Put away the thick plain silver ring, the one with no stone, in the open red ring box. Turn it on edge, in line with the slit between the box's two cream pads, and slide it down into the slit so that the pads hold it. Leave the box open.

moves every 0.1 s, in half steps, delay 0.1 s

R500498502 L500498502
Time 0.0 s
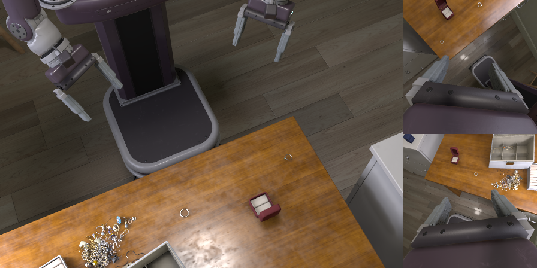C562 R432740396555574460438504422094e400634447 L519738429476590464410493542094e506632485

L502502502500502496500
L513516506502512484500
L533538510506530465500
L556552507507552444500
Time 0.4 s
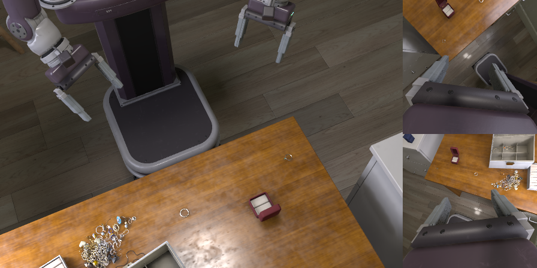C562 R432740396555574460438505422094e400634447 L521741429481592466412500548094e506633484

L569554493503572426500
L571546466498588415500
L555530434491600414500
Re500500502 L524514406484606419500e494536453
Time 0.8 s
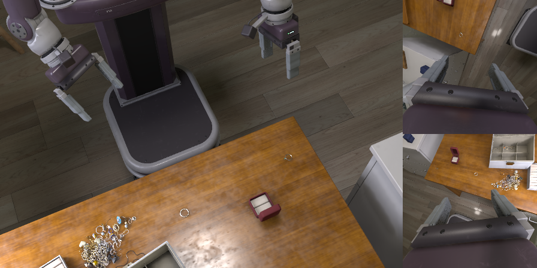C562 R432740396555574460438505422094e400634447 L535752425515594468461535585094e508638476

L488500400479600429500e494530455
L461492406476586447500e493526463
L452490430478566463500e493522475
L463492459484540480500
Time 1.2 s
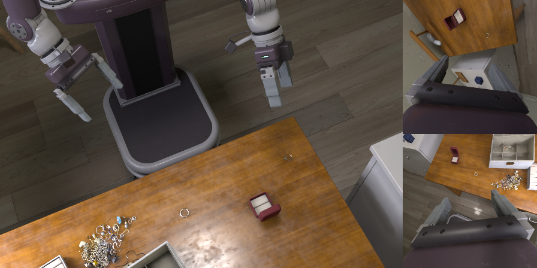C562 R432740396555574460437505422094e400634447 L533752405524577442540547579094e506645468

L482496486493518491500
hold
hold
hold
hold
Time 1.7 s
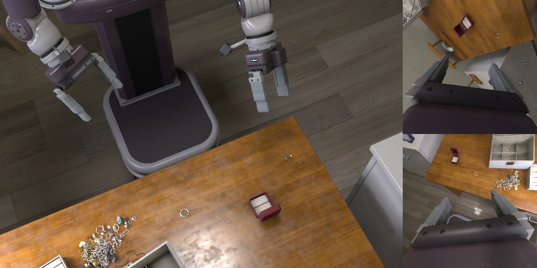C562 R432740396555574460438505422094e400634447 L529752401521573435552547571094e506646466

L500496502
L500496504
hold
hold
hold
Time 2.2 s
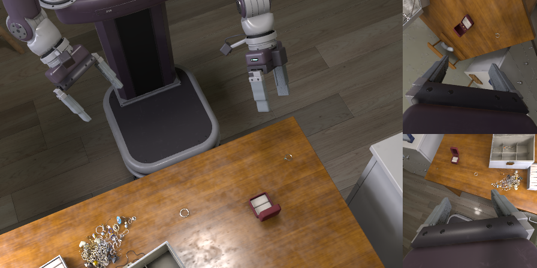C562 R432740396555574460438505422094e400634447 L529752402521573435552547571094e506646466

R507502493498500498494 L500498496497518490495
R514504484498498498489 L499500490495536479490
R521508474498498498500 L497502479492552471500
R526510467498498498494 L496502471488562464496
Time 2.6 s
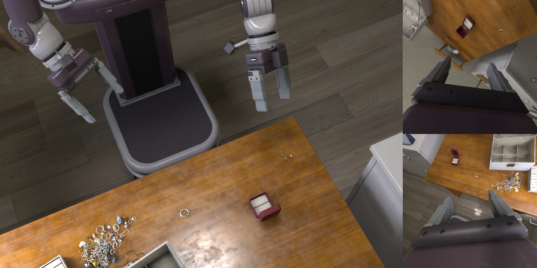C562 R434741393556573460438505421083e401635445 L529752400517570430568543559084e507647465

R529512465499498496500 L492502469485566462500
R529512465499498496495 L488498470483564462495
R529512465497498496500 L485496472480562463500
R528512467497498496494 L483494472478562463495
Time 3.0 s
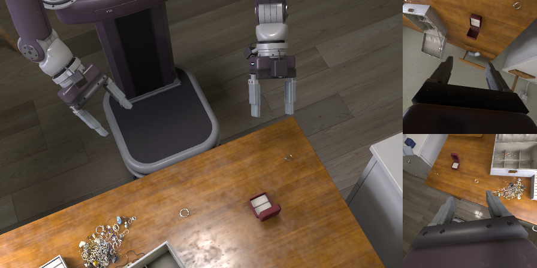C562 R440744385558571461440506420072e403639438 L527752393499559419596523515075e514653463

R530512467496498498500 L485492474474562465500
R532512466496498498494 L487490476472560464495
R532514466 L489490478470558464500
R530514467497500496495 L490490481466558464495
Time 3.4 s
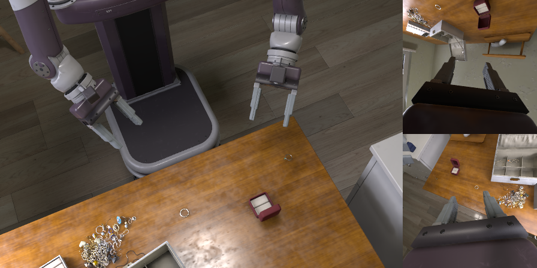C562 R447747378560569460441505419060e407644432 L524751387475547415595495469065e521660461

R530512469497500496500 L492488485464556463500
R532512470496498498494 L491486489462554463496
R532512470494498497500 L493486491460554463500
R532512470494500497495 L497488494460552463495
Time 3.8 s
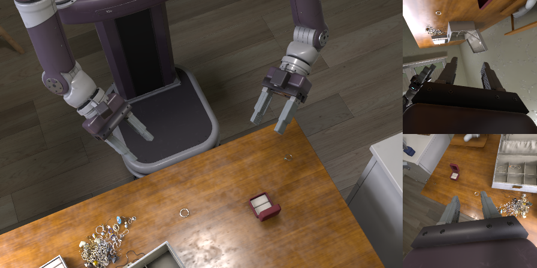C562 R454750371562567460442505419049e411649426 L523749383452536420569459440056e528668459

R532512470495500495500 L499486496458552465500
R534512470495500495494 L498484498456552466495
R534512470494500497500 L498484500456550468500
R536510472494500497500 L498482502454550468500
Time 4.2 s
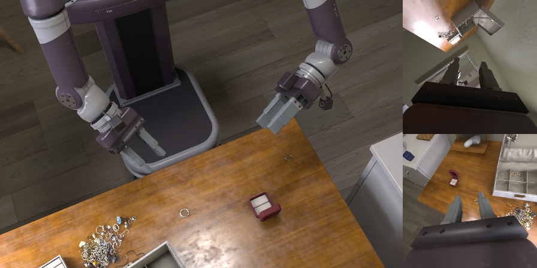C562 R462753363564564457442503418038e415655421 L523746382431528433529426439046e533677457

R534510472494502497500 L497480506453550470500
R534510472494502497500 L495478507453548472500
R531510478494500497500 L493478509459544477500
R527508481494500497500 L493480509464538481500
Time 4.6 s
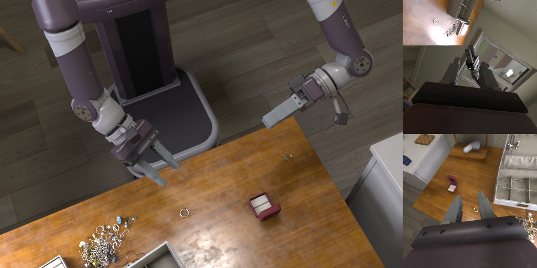C562 R470756357565561455442501418038e419661418 L522742383416526452492407464046e535686454

R518506486 L493484507473528487500
R513502492496502498500 L493488507481520492500
R506500497 L495490505491512495500
hold
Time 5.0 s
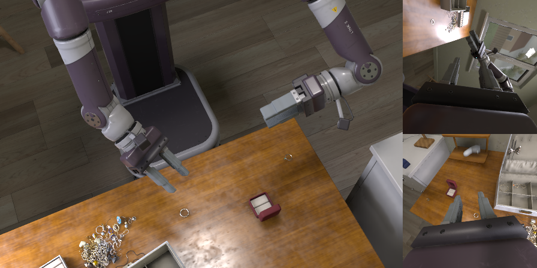C562 R474758354566559453442500419038e422664416 L521740384410527465478404484046e536690451

hold
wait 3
R498496504 L496498501
hold
hold
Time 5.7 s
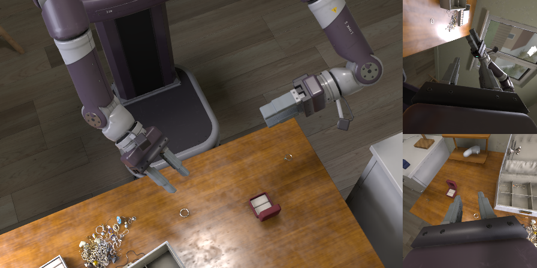C562 R474758354566559453441500419038e422665416 L521740384410527466477404484046e535691451

R498498502
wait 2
R498504502 L498504502
R498514502e501516492 L498514502e500520500
R500528502e503528490 L498526502e500530498
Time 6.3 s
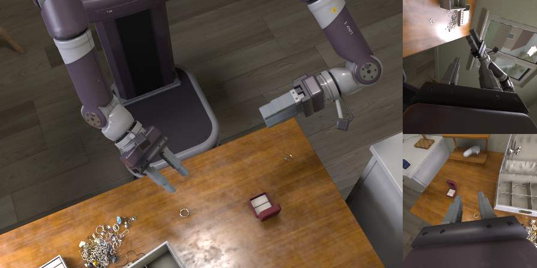C562 R473758354566559453442500419038e422665416 L521740384410527466477404484046e535691451

R500530502e503530492 L498530502e500532498
R500524502e500526496 L500524502e500528500
R498518502e498522498 L500518502e500524500
R498516502e498522498 L498516504e500522500
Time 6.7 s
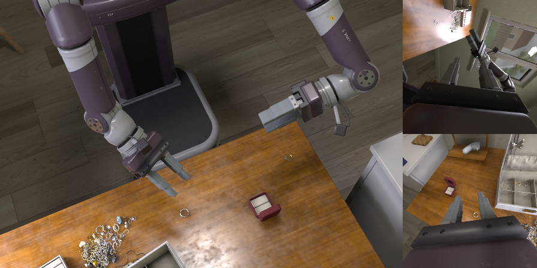C562 R474764354566559453442500419038e423670415 L521746384410527466477404484046e536697451

R498516502e498522498 L498518502e500522500
R498518502e500522498 L498518502e500524500
R500518502e500522498 L498516502e500524500
R500518502e500522498 L498516502e500522500
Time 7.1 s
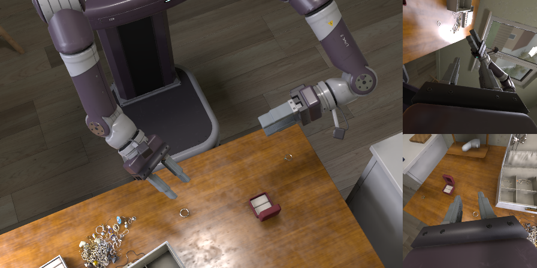C562 R473768354566559453442500419038e423674415 L521750384410527466477404484046e536701451

R498516502e500522498 L498518502e500522500
R498516502e498522498 L498518502e500524500
R498518502e500524498 L498518502e500524500
R500520502e500524496 L500518502e500524500
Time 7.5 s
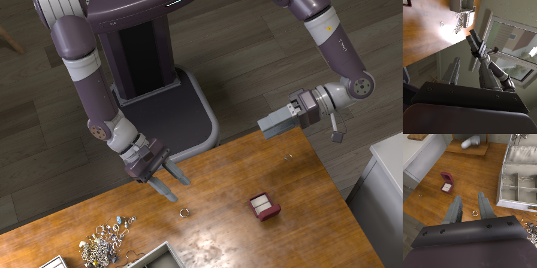C562 R473772354566559453442500419038e423678415 L521754384410527466477404484046e536705451

R500516502e500520496 L500516502e500522500
R500512502e500518498 L498512502e500518500
R498514502e498520498 L498516502e500520500
R498516502e498522498 L498516502e500522500
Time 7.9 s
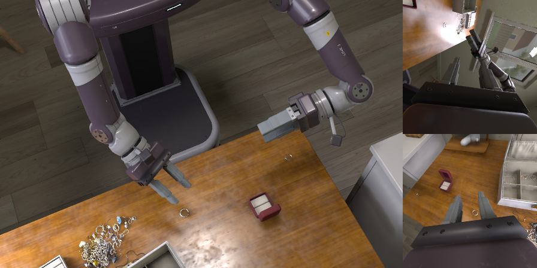C562 R474776354566559453442500419038e423682415 L521758384410527466477404484046e536709451

R498518502e500522498 L498516502e500522500
R500516502e500520498 L498514502e500520500
R500514502e500518498 L498514502e500520500
R498516502e500520496 L498516502e500522500
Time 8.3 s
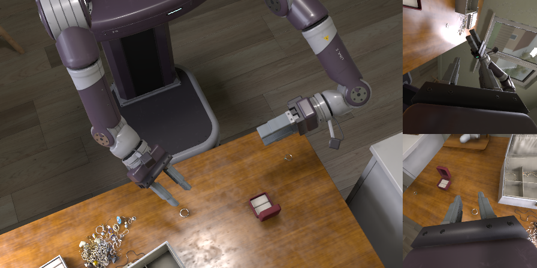C562 R474780354566559453442500419038e423686415 L521762384410527466477404484046e536713451

R498516502e499520496 L500516502e500520500
R498514500e500518498 L500514502e500518500
R500512502e500516498 L498512504e500518500
R500512502e500516498 L498512504e500518500
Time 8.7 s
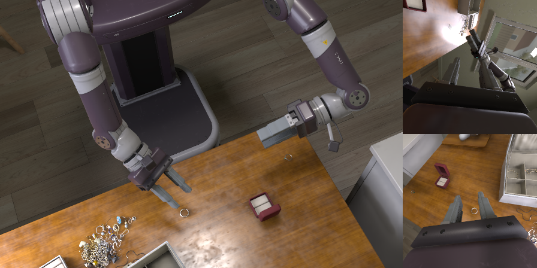C562 R473784354566559453442500419038e423690415 L521766384410527466477404484046e536716451

R500512502e500516498 L498512502e500518500
R498512502e498516498 L498512502e500518500
R498512502e498516498 L498512502e500518500
R498512502e498516498 L498512502e500518500
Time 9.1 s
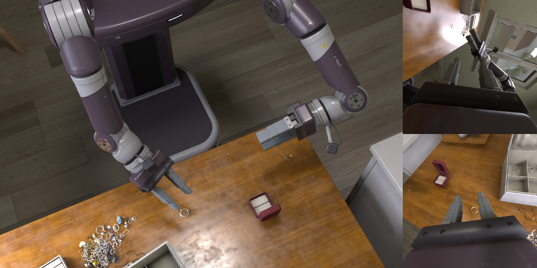C562 R474787354566559453442500419038e423693415 L521769384410527466477404484046e536720451

R500512502e500516498 L498512502e500518500
R500510502e500516498 L500510502e500516500
R500510502e498516498 L500510502e500516500
R498510502e498516498 L498512502e500516500
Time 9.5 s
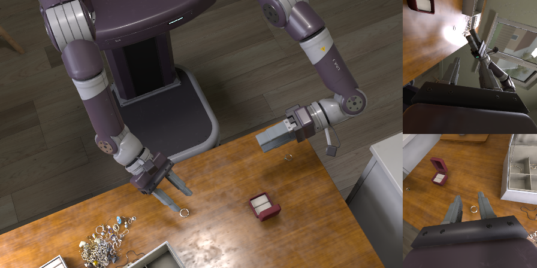C562 R474790354566559453442500419038e423696415 L521771384410527466477404484046e536722451

R498512502e498516498 L498512502e500516500
R498512500e498516498 L498510502e500516500
R500514500e500518498 L498512502e500518500
R500514502e500518498 L498514502e500520500
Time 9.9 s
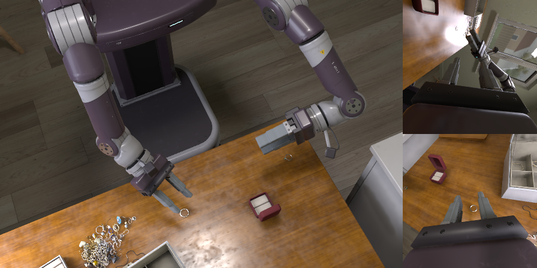C562 R473792354566559453442500419038e423699415 L521774384410527466477404484046e536725451

R500514502e500518498 L500516502e500520500
R498512502e498516498 L500512502e500518500
R498512502e498516498 L498512502e500518500
R498512502e500516498 L498512502e500518500
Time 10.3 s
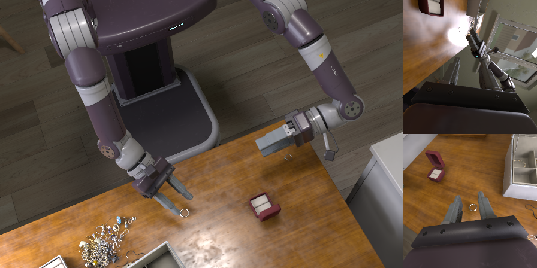C562 R474796354566559453442500419038e423702415 L521778384410527466477404484046e536729451

R500512502e500516498 L498512502e500518500
R500512502e500516498 L498510502e500516500
R500512502e500516498 L498512502e500516500
R498510502e498516498 L498512502e500516500
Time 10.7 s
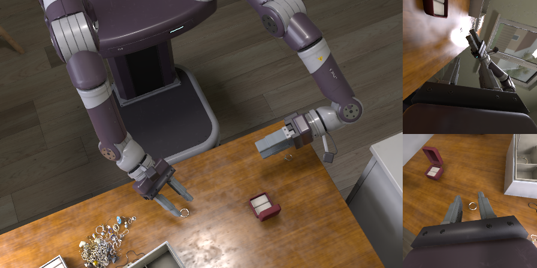C562 R474799354566559453442500419038e423705415 L521781384410527466477404484046e536732451

R498512502e498516498 L500512502e500516500
R498512502e500516498 L500510502e500516500
R500510500e500516498 L498510502e500516500
R500506500e500512500 L498506502e498514500
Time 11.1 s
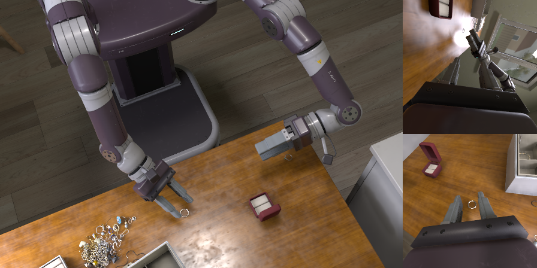C562 R473802354566559453442500419038e423708415 L521784384410527466477404484046e536734451

Re498508500 Le500510500
Re498506500 Le500506500
hold
L498500502
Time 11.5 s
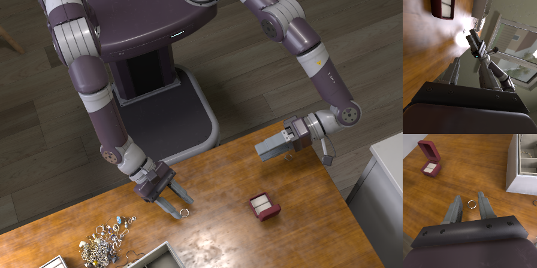C562 R474803354566559453442500419038e423709416 L521784384410527466477404484046e535736451

hold
R500502502
R500504502
R498506500
R498506500
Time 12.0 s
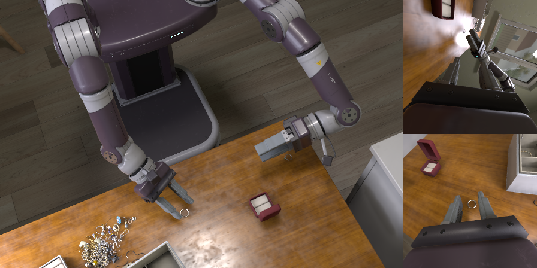C562 R474803354566559453442500419038e423710416 L521785384410527466477404484046e535736451

R500506500
R500506500
R500506500
R500506500
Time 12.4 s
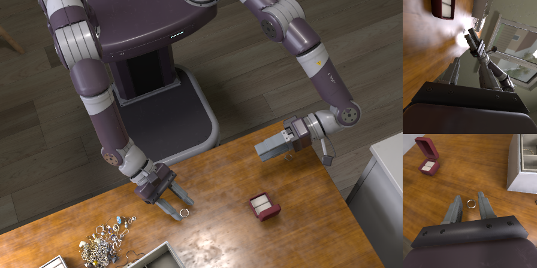C562 R474805354566559453442500419038e423712415 L521785384410527466477404484046e535736451

R502506500
R502506500
R500506500
R500504500
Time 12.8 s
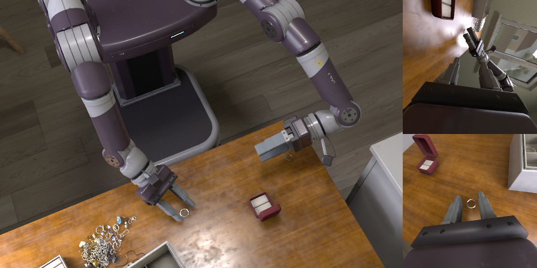C562 R474807354566559453442500419038e423713414 L521785384410527466477404484046e535736451

R500504500
R502506500
R500498502
hold
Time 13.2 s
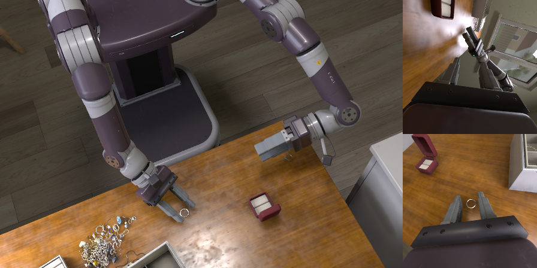C562 R474807353566558453442500419038e424714414 L521785384410527466477404484046e535736451

hold
hold
hold
hold
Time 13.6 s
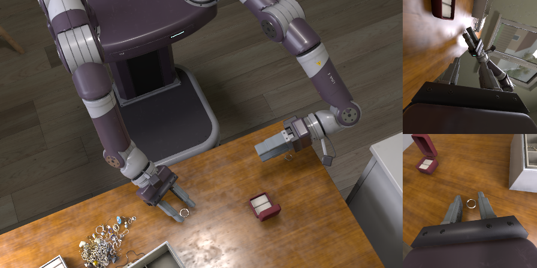C562 R474807354566559453442500419038e424713414 L521785384410527466477404484046e535736451

R498498500500500500494
hold
R498500500
hold
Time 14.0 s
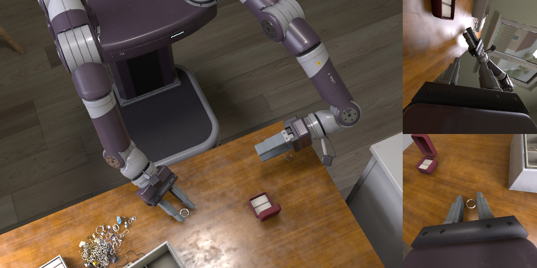C562 R474807353566559453442500419032e424713414 L521785384410527466477404484046e535736451

R498500502500500500487
hold
hold
hold
R500490502500498498500 L492500499
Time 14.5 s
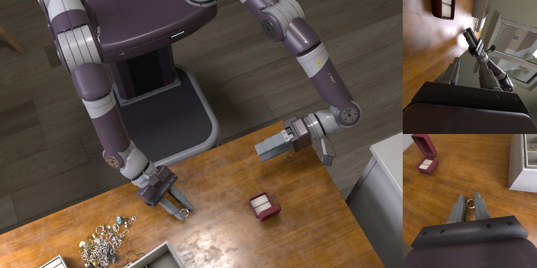C562 R474807353566559453442500419023e423713414 L521785384410527466477404484046e535736451

R501474504 L481506494
R510454515503492492500 L469512488
R524436537508484483500 L460514485
R535436559513480477500 L454516484
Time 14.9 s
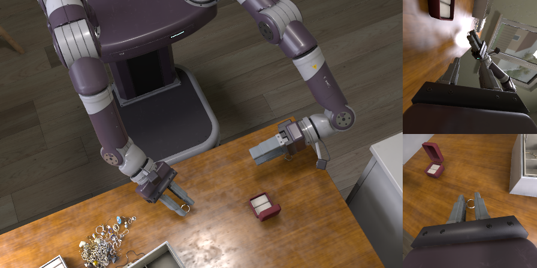C562 R476801356570557456445504417023e423710415 L517787382410527466477404484046e534736450

R547450576513482479500 L451518486
R556470586510484481500 L449518488
R558482588508484483500 L451516492
R551490579508486487500 L456514497
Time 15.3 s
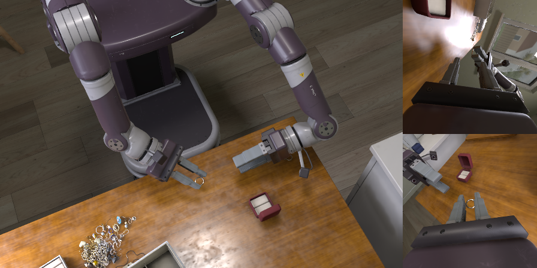C562 R486792371582549470456518412023e424703420 L506791378410527466477404484046e529737447

R538498563505490491500 L464510501
R525498541503494492500 L475504505
R513500522 L487500504
R505500509
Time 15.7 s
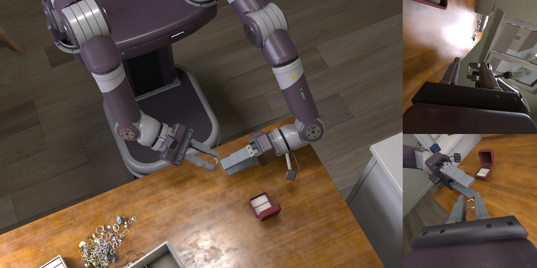C562 R493791382586545476463523410023e428703424 L500793378410527466477404484046e525735446

L498498502
hold
R498498502
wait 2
L496498503500500500464
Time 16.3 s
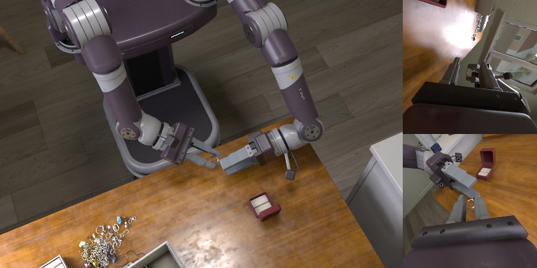C562 R494791383586545476463523410023e428703424 L499793379410527466477404484046e525735446

L493500507
L491502509
L489502509
L485500508
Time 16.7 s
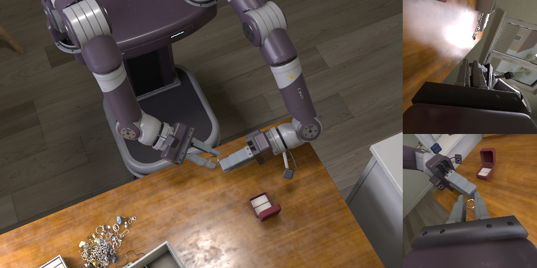C562 R494791383586545476463523410023e428703424 L498794380410527466477404484010e524734446

L485500508
L489500507
L493500505
hold
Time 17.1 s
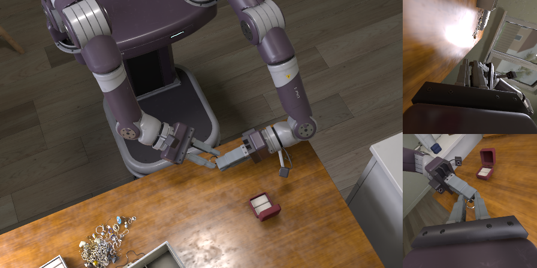C562 R494791383586545476463523410023e428703424 L496794381410527466477404484010e523733446

L498498502
L498498502500500500490
hold
hold
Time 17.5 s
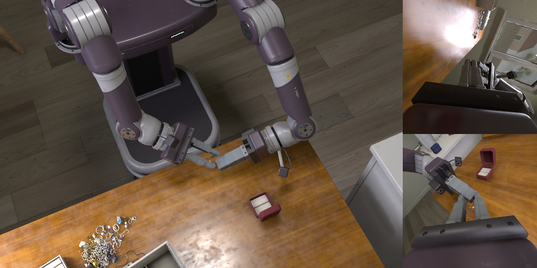C562 R494791383586545476463523410023e428703424 L495794381410527466477404484002e523733446

hold
hold
hold
R500498502500500500517
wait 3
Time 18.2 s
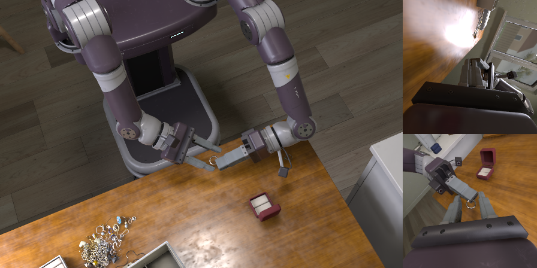C562 R494791383586545476463523410040e428703424 L495794381410527466477404484002e523733446

R489498505 L504496499495502495500
R472500513500502502500 L513492496487506490500
R455498519499502506500 L521486491480514481500
R440494525501504508500 L530480486471520472500
R436490524501504510500 L537478480462526465500
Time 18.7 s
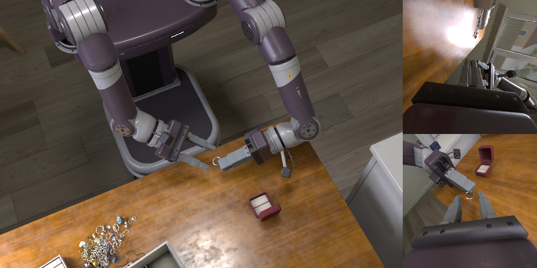C562 R489792385585546476462523410040e426701425 L498793380410531468470405493002e524733446

R441488521501502508500 L543474477455530460500
R453490518501502506500 L548474474451532456500
R466492514 L550476470449532453500
R479494509500500504500 L548480470449532455500
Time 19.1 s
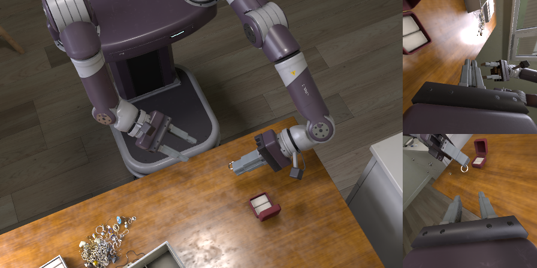C562 R477789389582551474458521412040e419695429 L507788375416547475447421531002e525734444

R491496505500500502500 L546482469449532455500
R498498502 L544490471449532455500
L541496475449532453500
L535506478449532453500
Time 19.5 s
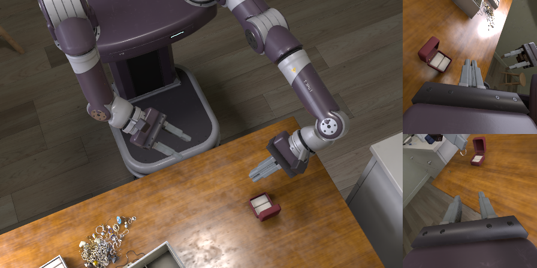C562 R474789390581552473458520412040e418694430 L518785368428564473439460568002e526737443

L530516484449534455500
L524524489457530460500
L517532492467522470500
L509532495480512481500
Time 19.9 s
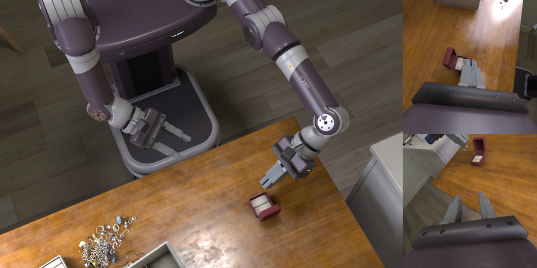C562 R474789390581552473458520412040e418694430 L525788364443574464452506587002e524735444

L502526498491504491500
L500518500
hold
L500502502
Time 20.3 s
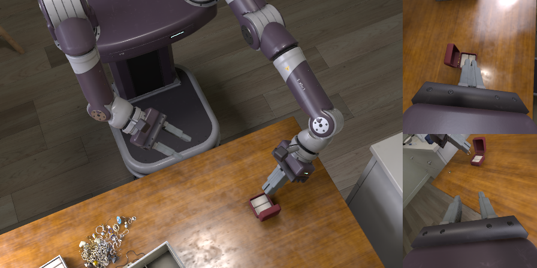C562 R474789390581552473458520412040e418694430 L526794363448576460458518589002e524736445

hold
hold
hold
L479506491
L464512479
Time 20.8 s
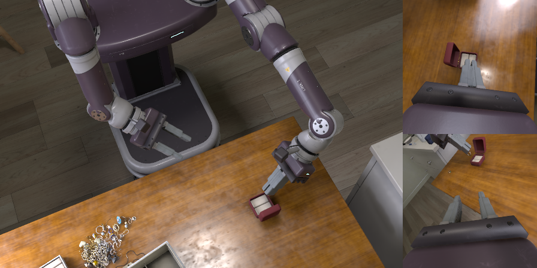C562 R474789390581552473458520412040e418694430 L526795363448576460458518589002e524737445

L466518480
L479516487e493516491
L491510495e499510494
L498506500e502506498
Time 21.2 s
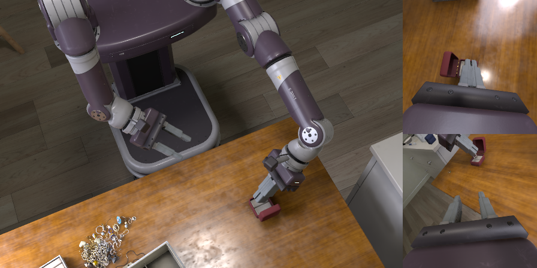C562 R474789390581552473458520412040e418694430 L520798359448576460458517589002e521740442

L500500502e502504500
Le502504500
hold
hold
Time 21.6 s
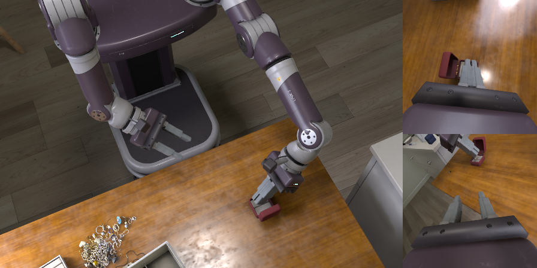C562 R474789390581552473458520412040e418694430 L520799359448575460458517589002e521740442

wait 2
L500498502500502502500
hold
L500502502
L500504500
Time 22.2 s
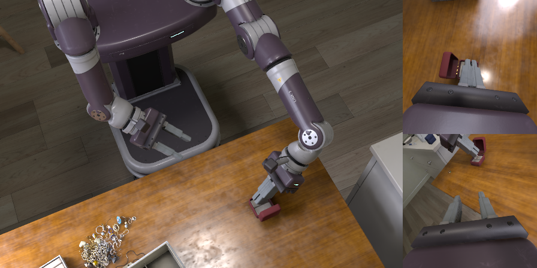C562 R474789390581552473458520412040e418694430 L520799359447575461458517589002e521741442

L500506500
L500508502
L500506502
L498508502
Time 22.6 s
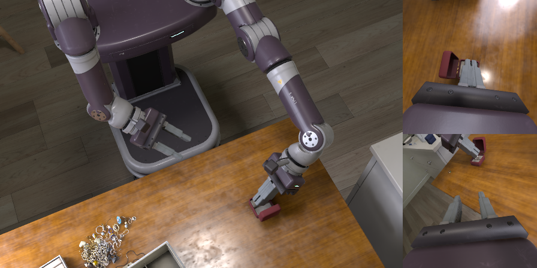C562 R474789390581552473458520412040e418694430 L521801358447575461458517589002e521743441

L498506500
L498506500
L500504500
L500504502
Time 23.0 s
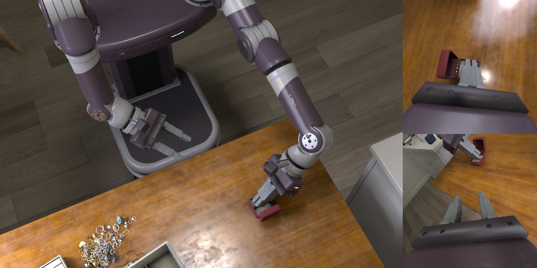C562 R474789390581552473458520412040e418694430 L520802358447575461458517589002e522745441

L500498502
hold
hold
hold
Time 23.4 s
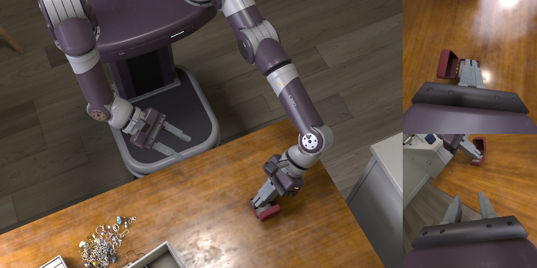C562 R474789390581552473458520412040e418694430 L521802358447575461458517589002e522745441

hold
hold
L498498504500500500510
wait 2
L500492502
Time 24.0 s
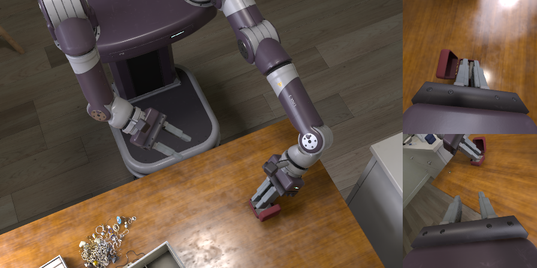C562 R474789390581552473458520412040e418694430 L520802358447575461458517589012e522745441

L500486504
L501470508
L502448514
L508436519
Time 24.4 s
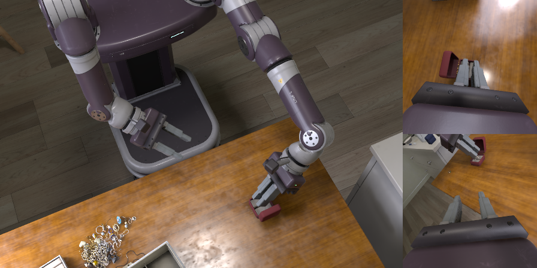C562 R474789390581552473458520412040e418694430 L521798359447575461458517589012e522742442

L513434522500502498528
L517442522
L522450521500500500500
L520464519
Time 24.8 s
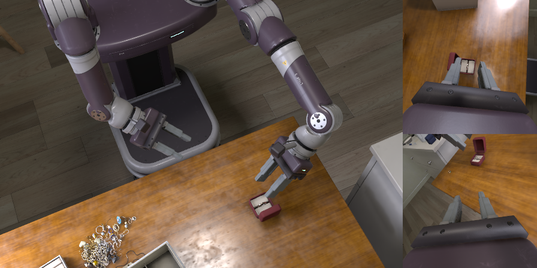C562 R474789390581552473458520412040e418694430 L524786363447575461459518589040e522731445

L514474514
L509484509
hold
hold
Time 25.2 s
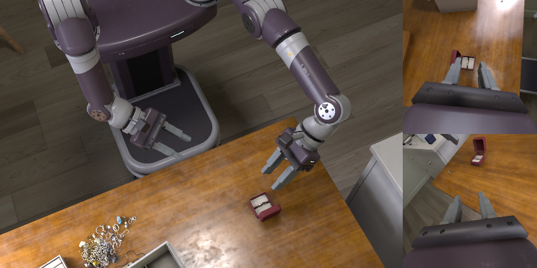C562 R474789390581552473458520412040e418694430 L527781365447575461458518589040e524727447

hold
hold
hold
hold
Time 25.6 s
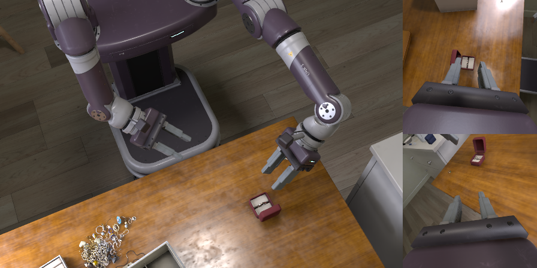C562 R474789390581552473458520412040e418694430 L527781365447575461459517589040e524727447

hold
hold
hold
hold
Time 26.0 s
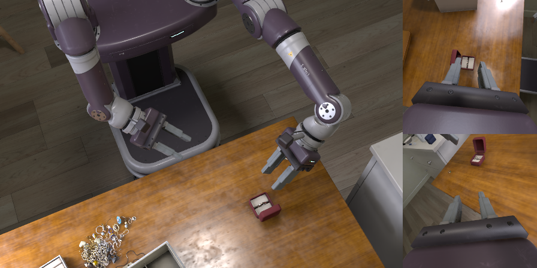C562 R474789390581552473458520412040e418694430 L527781365447575461459517589040e524727447

done
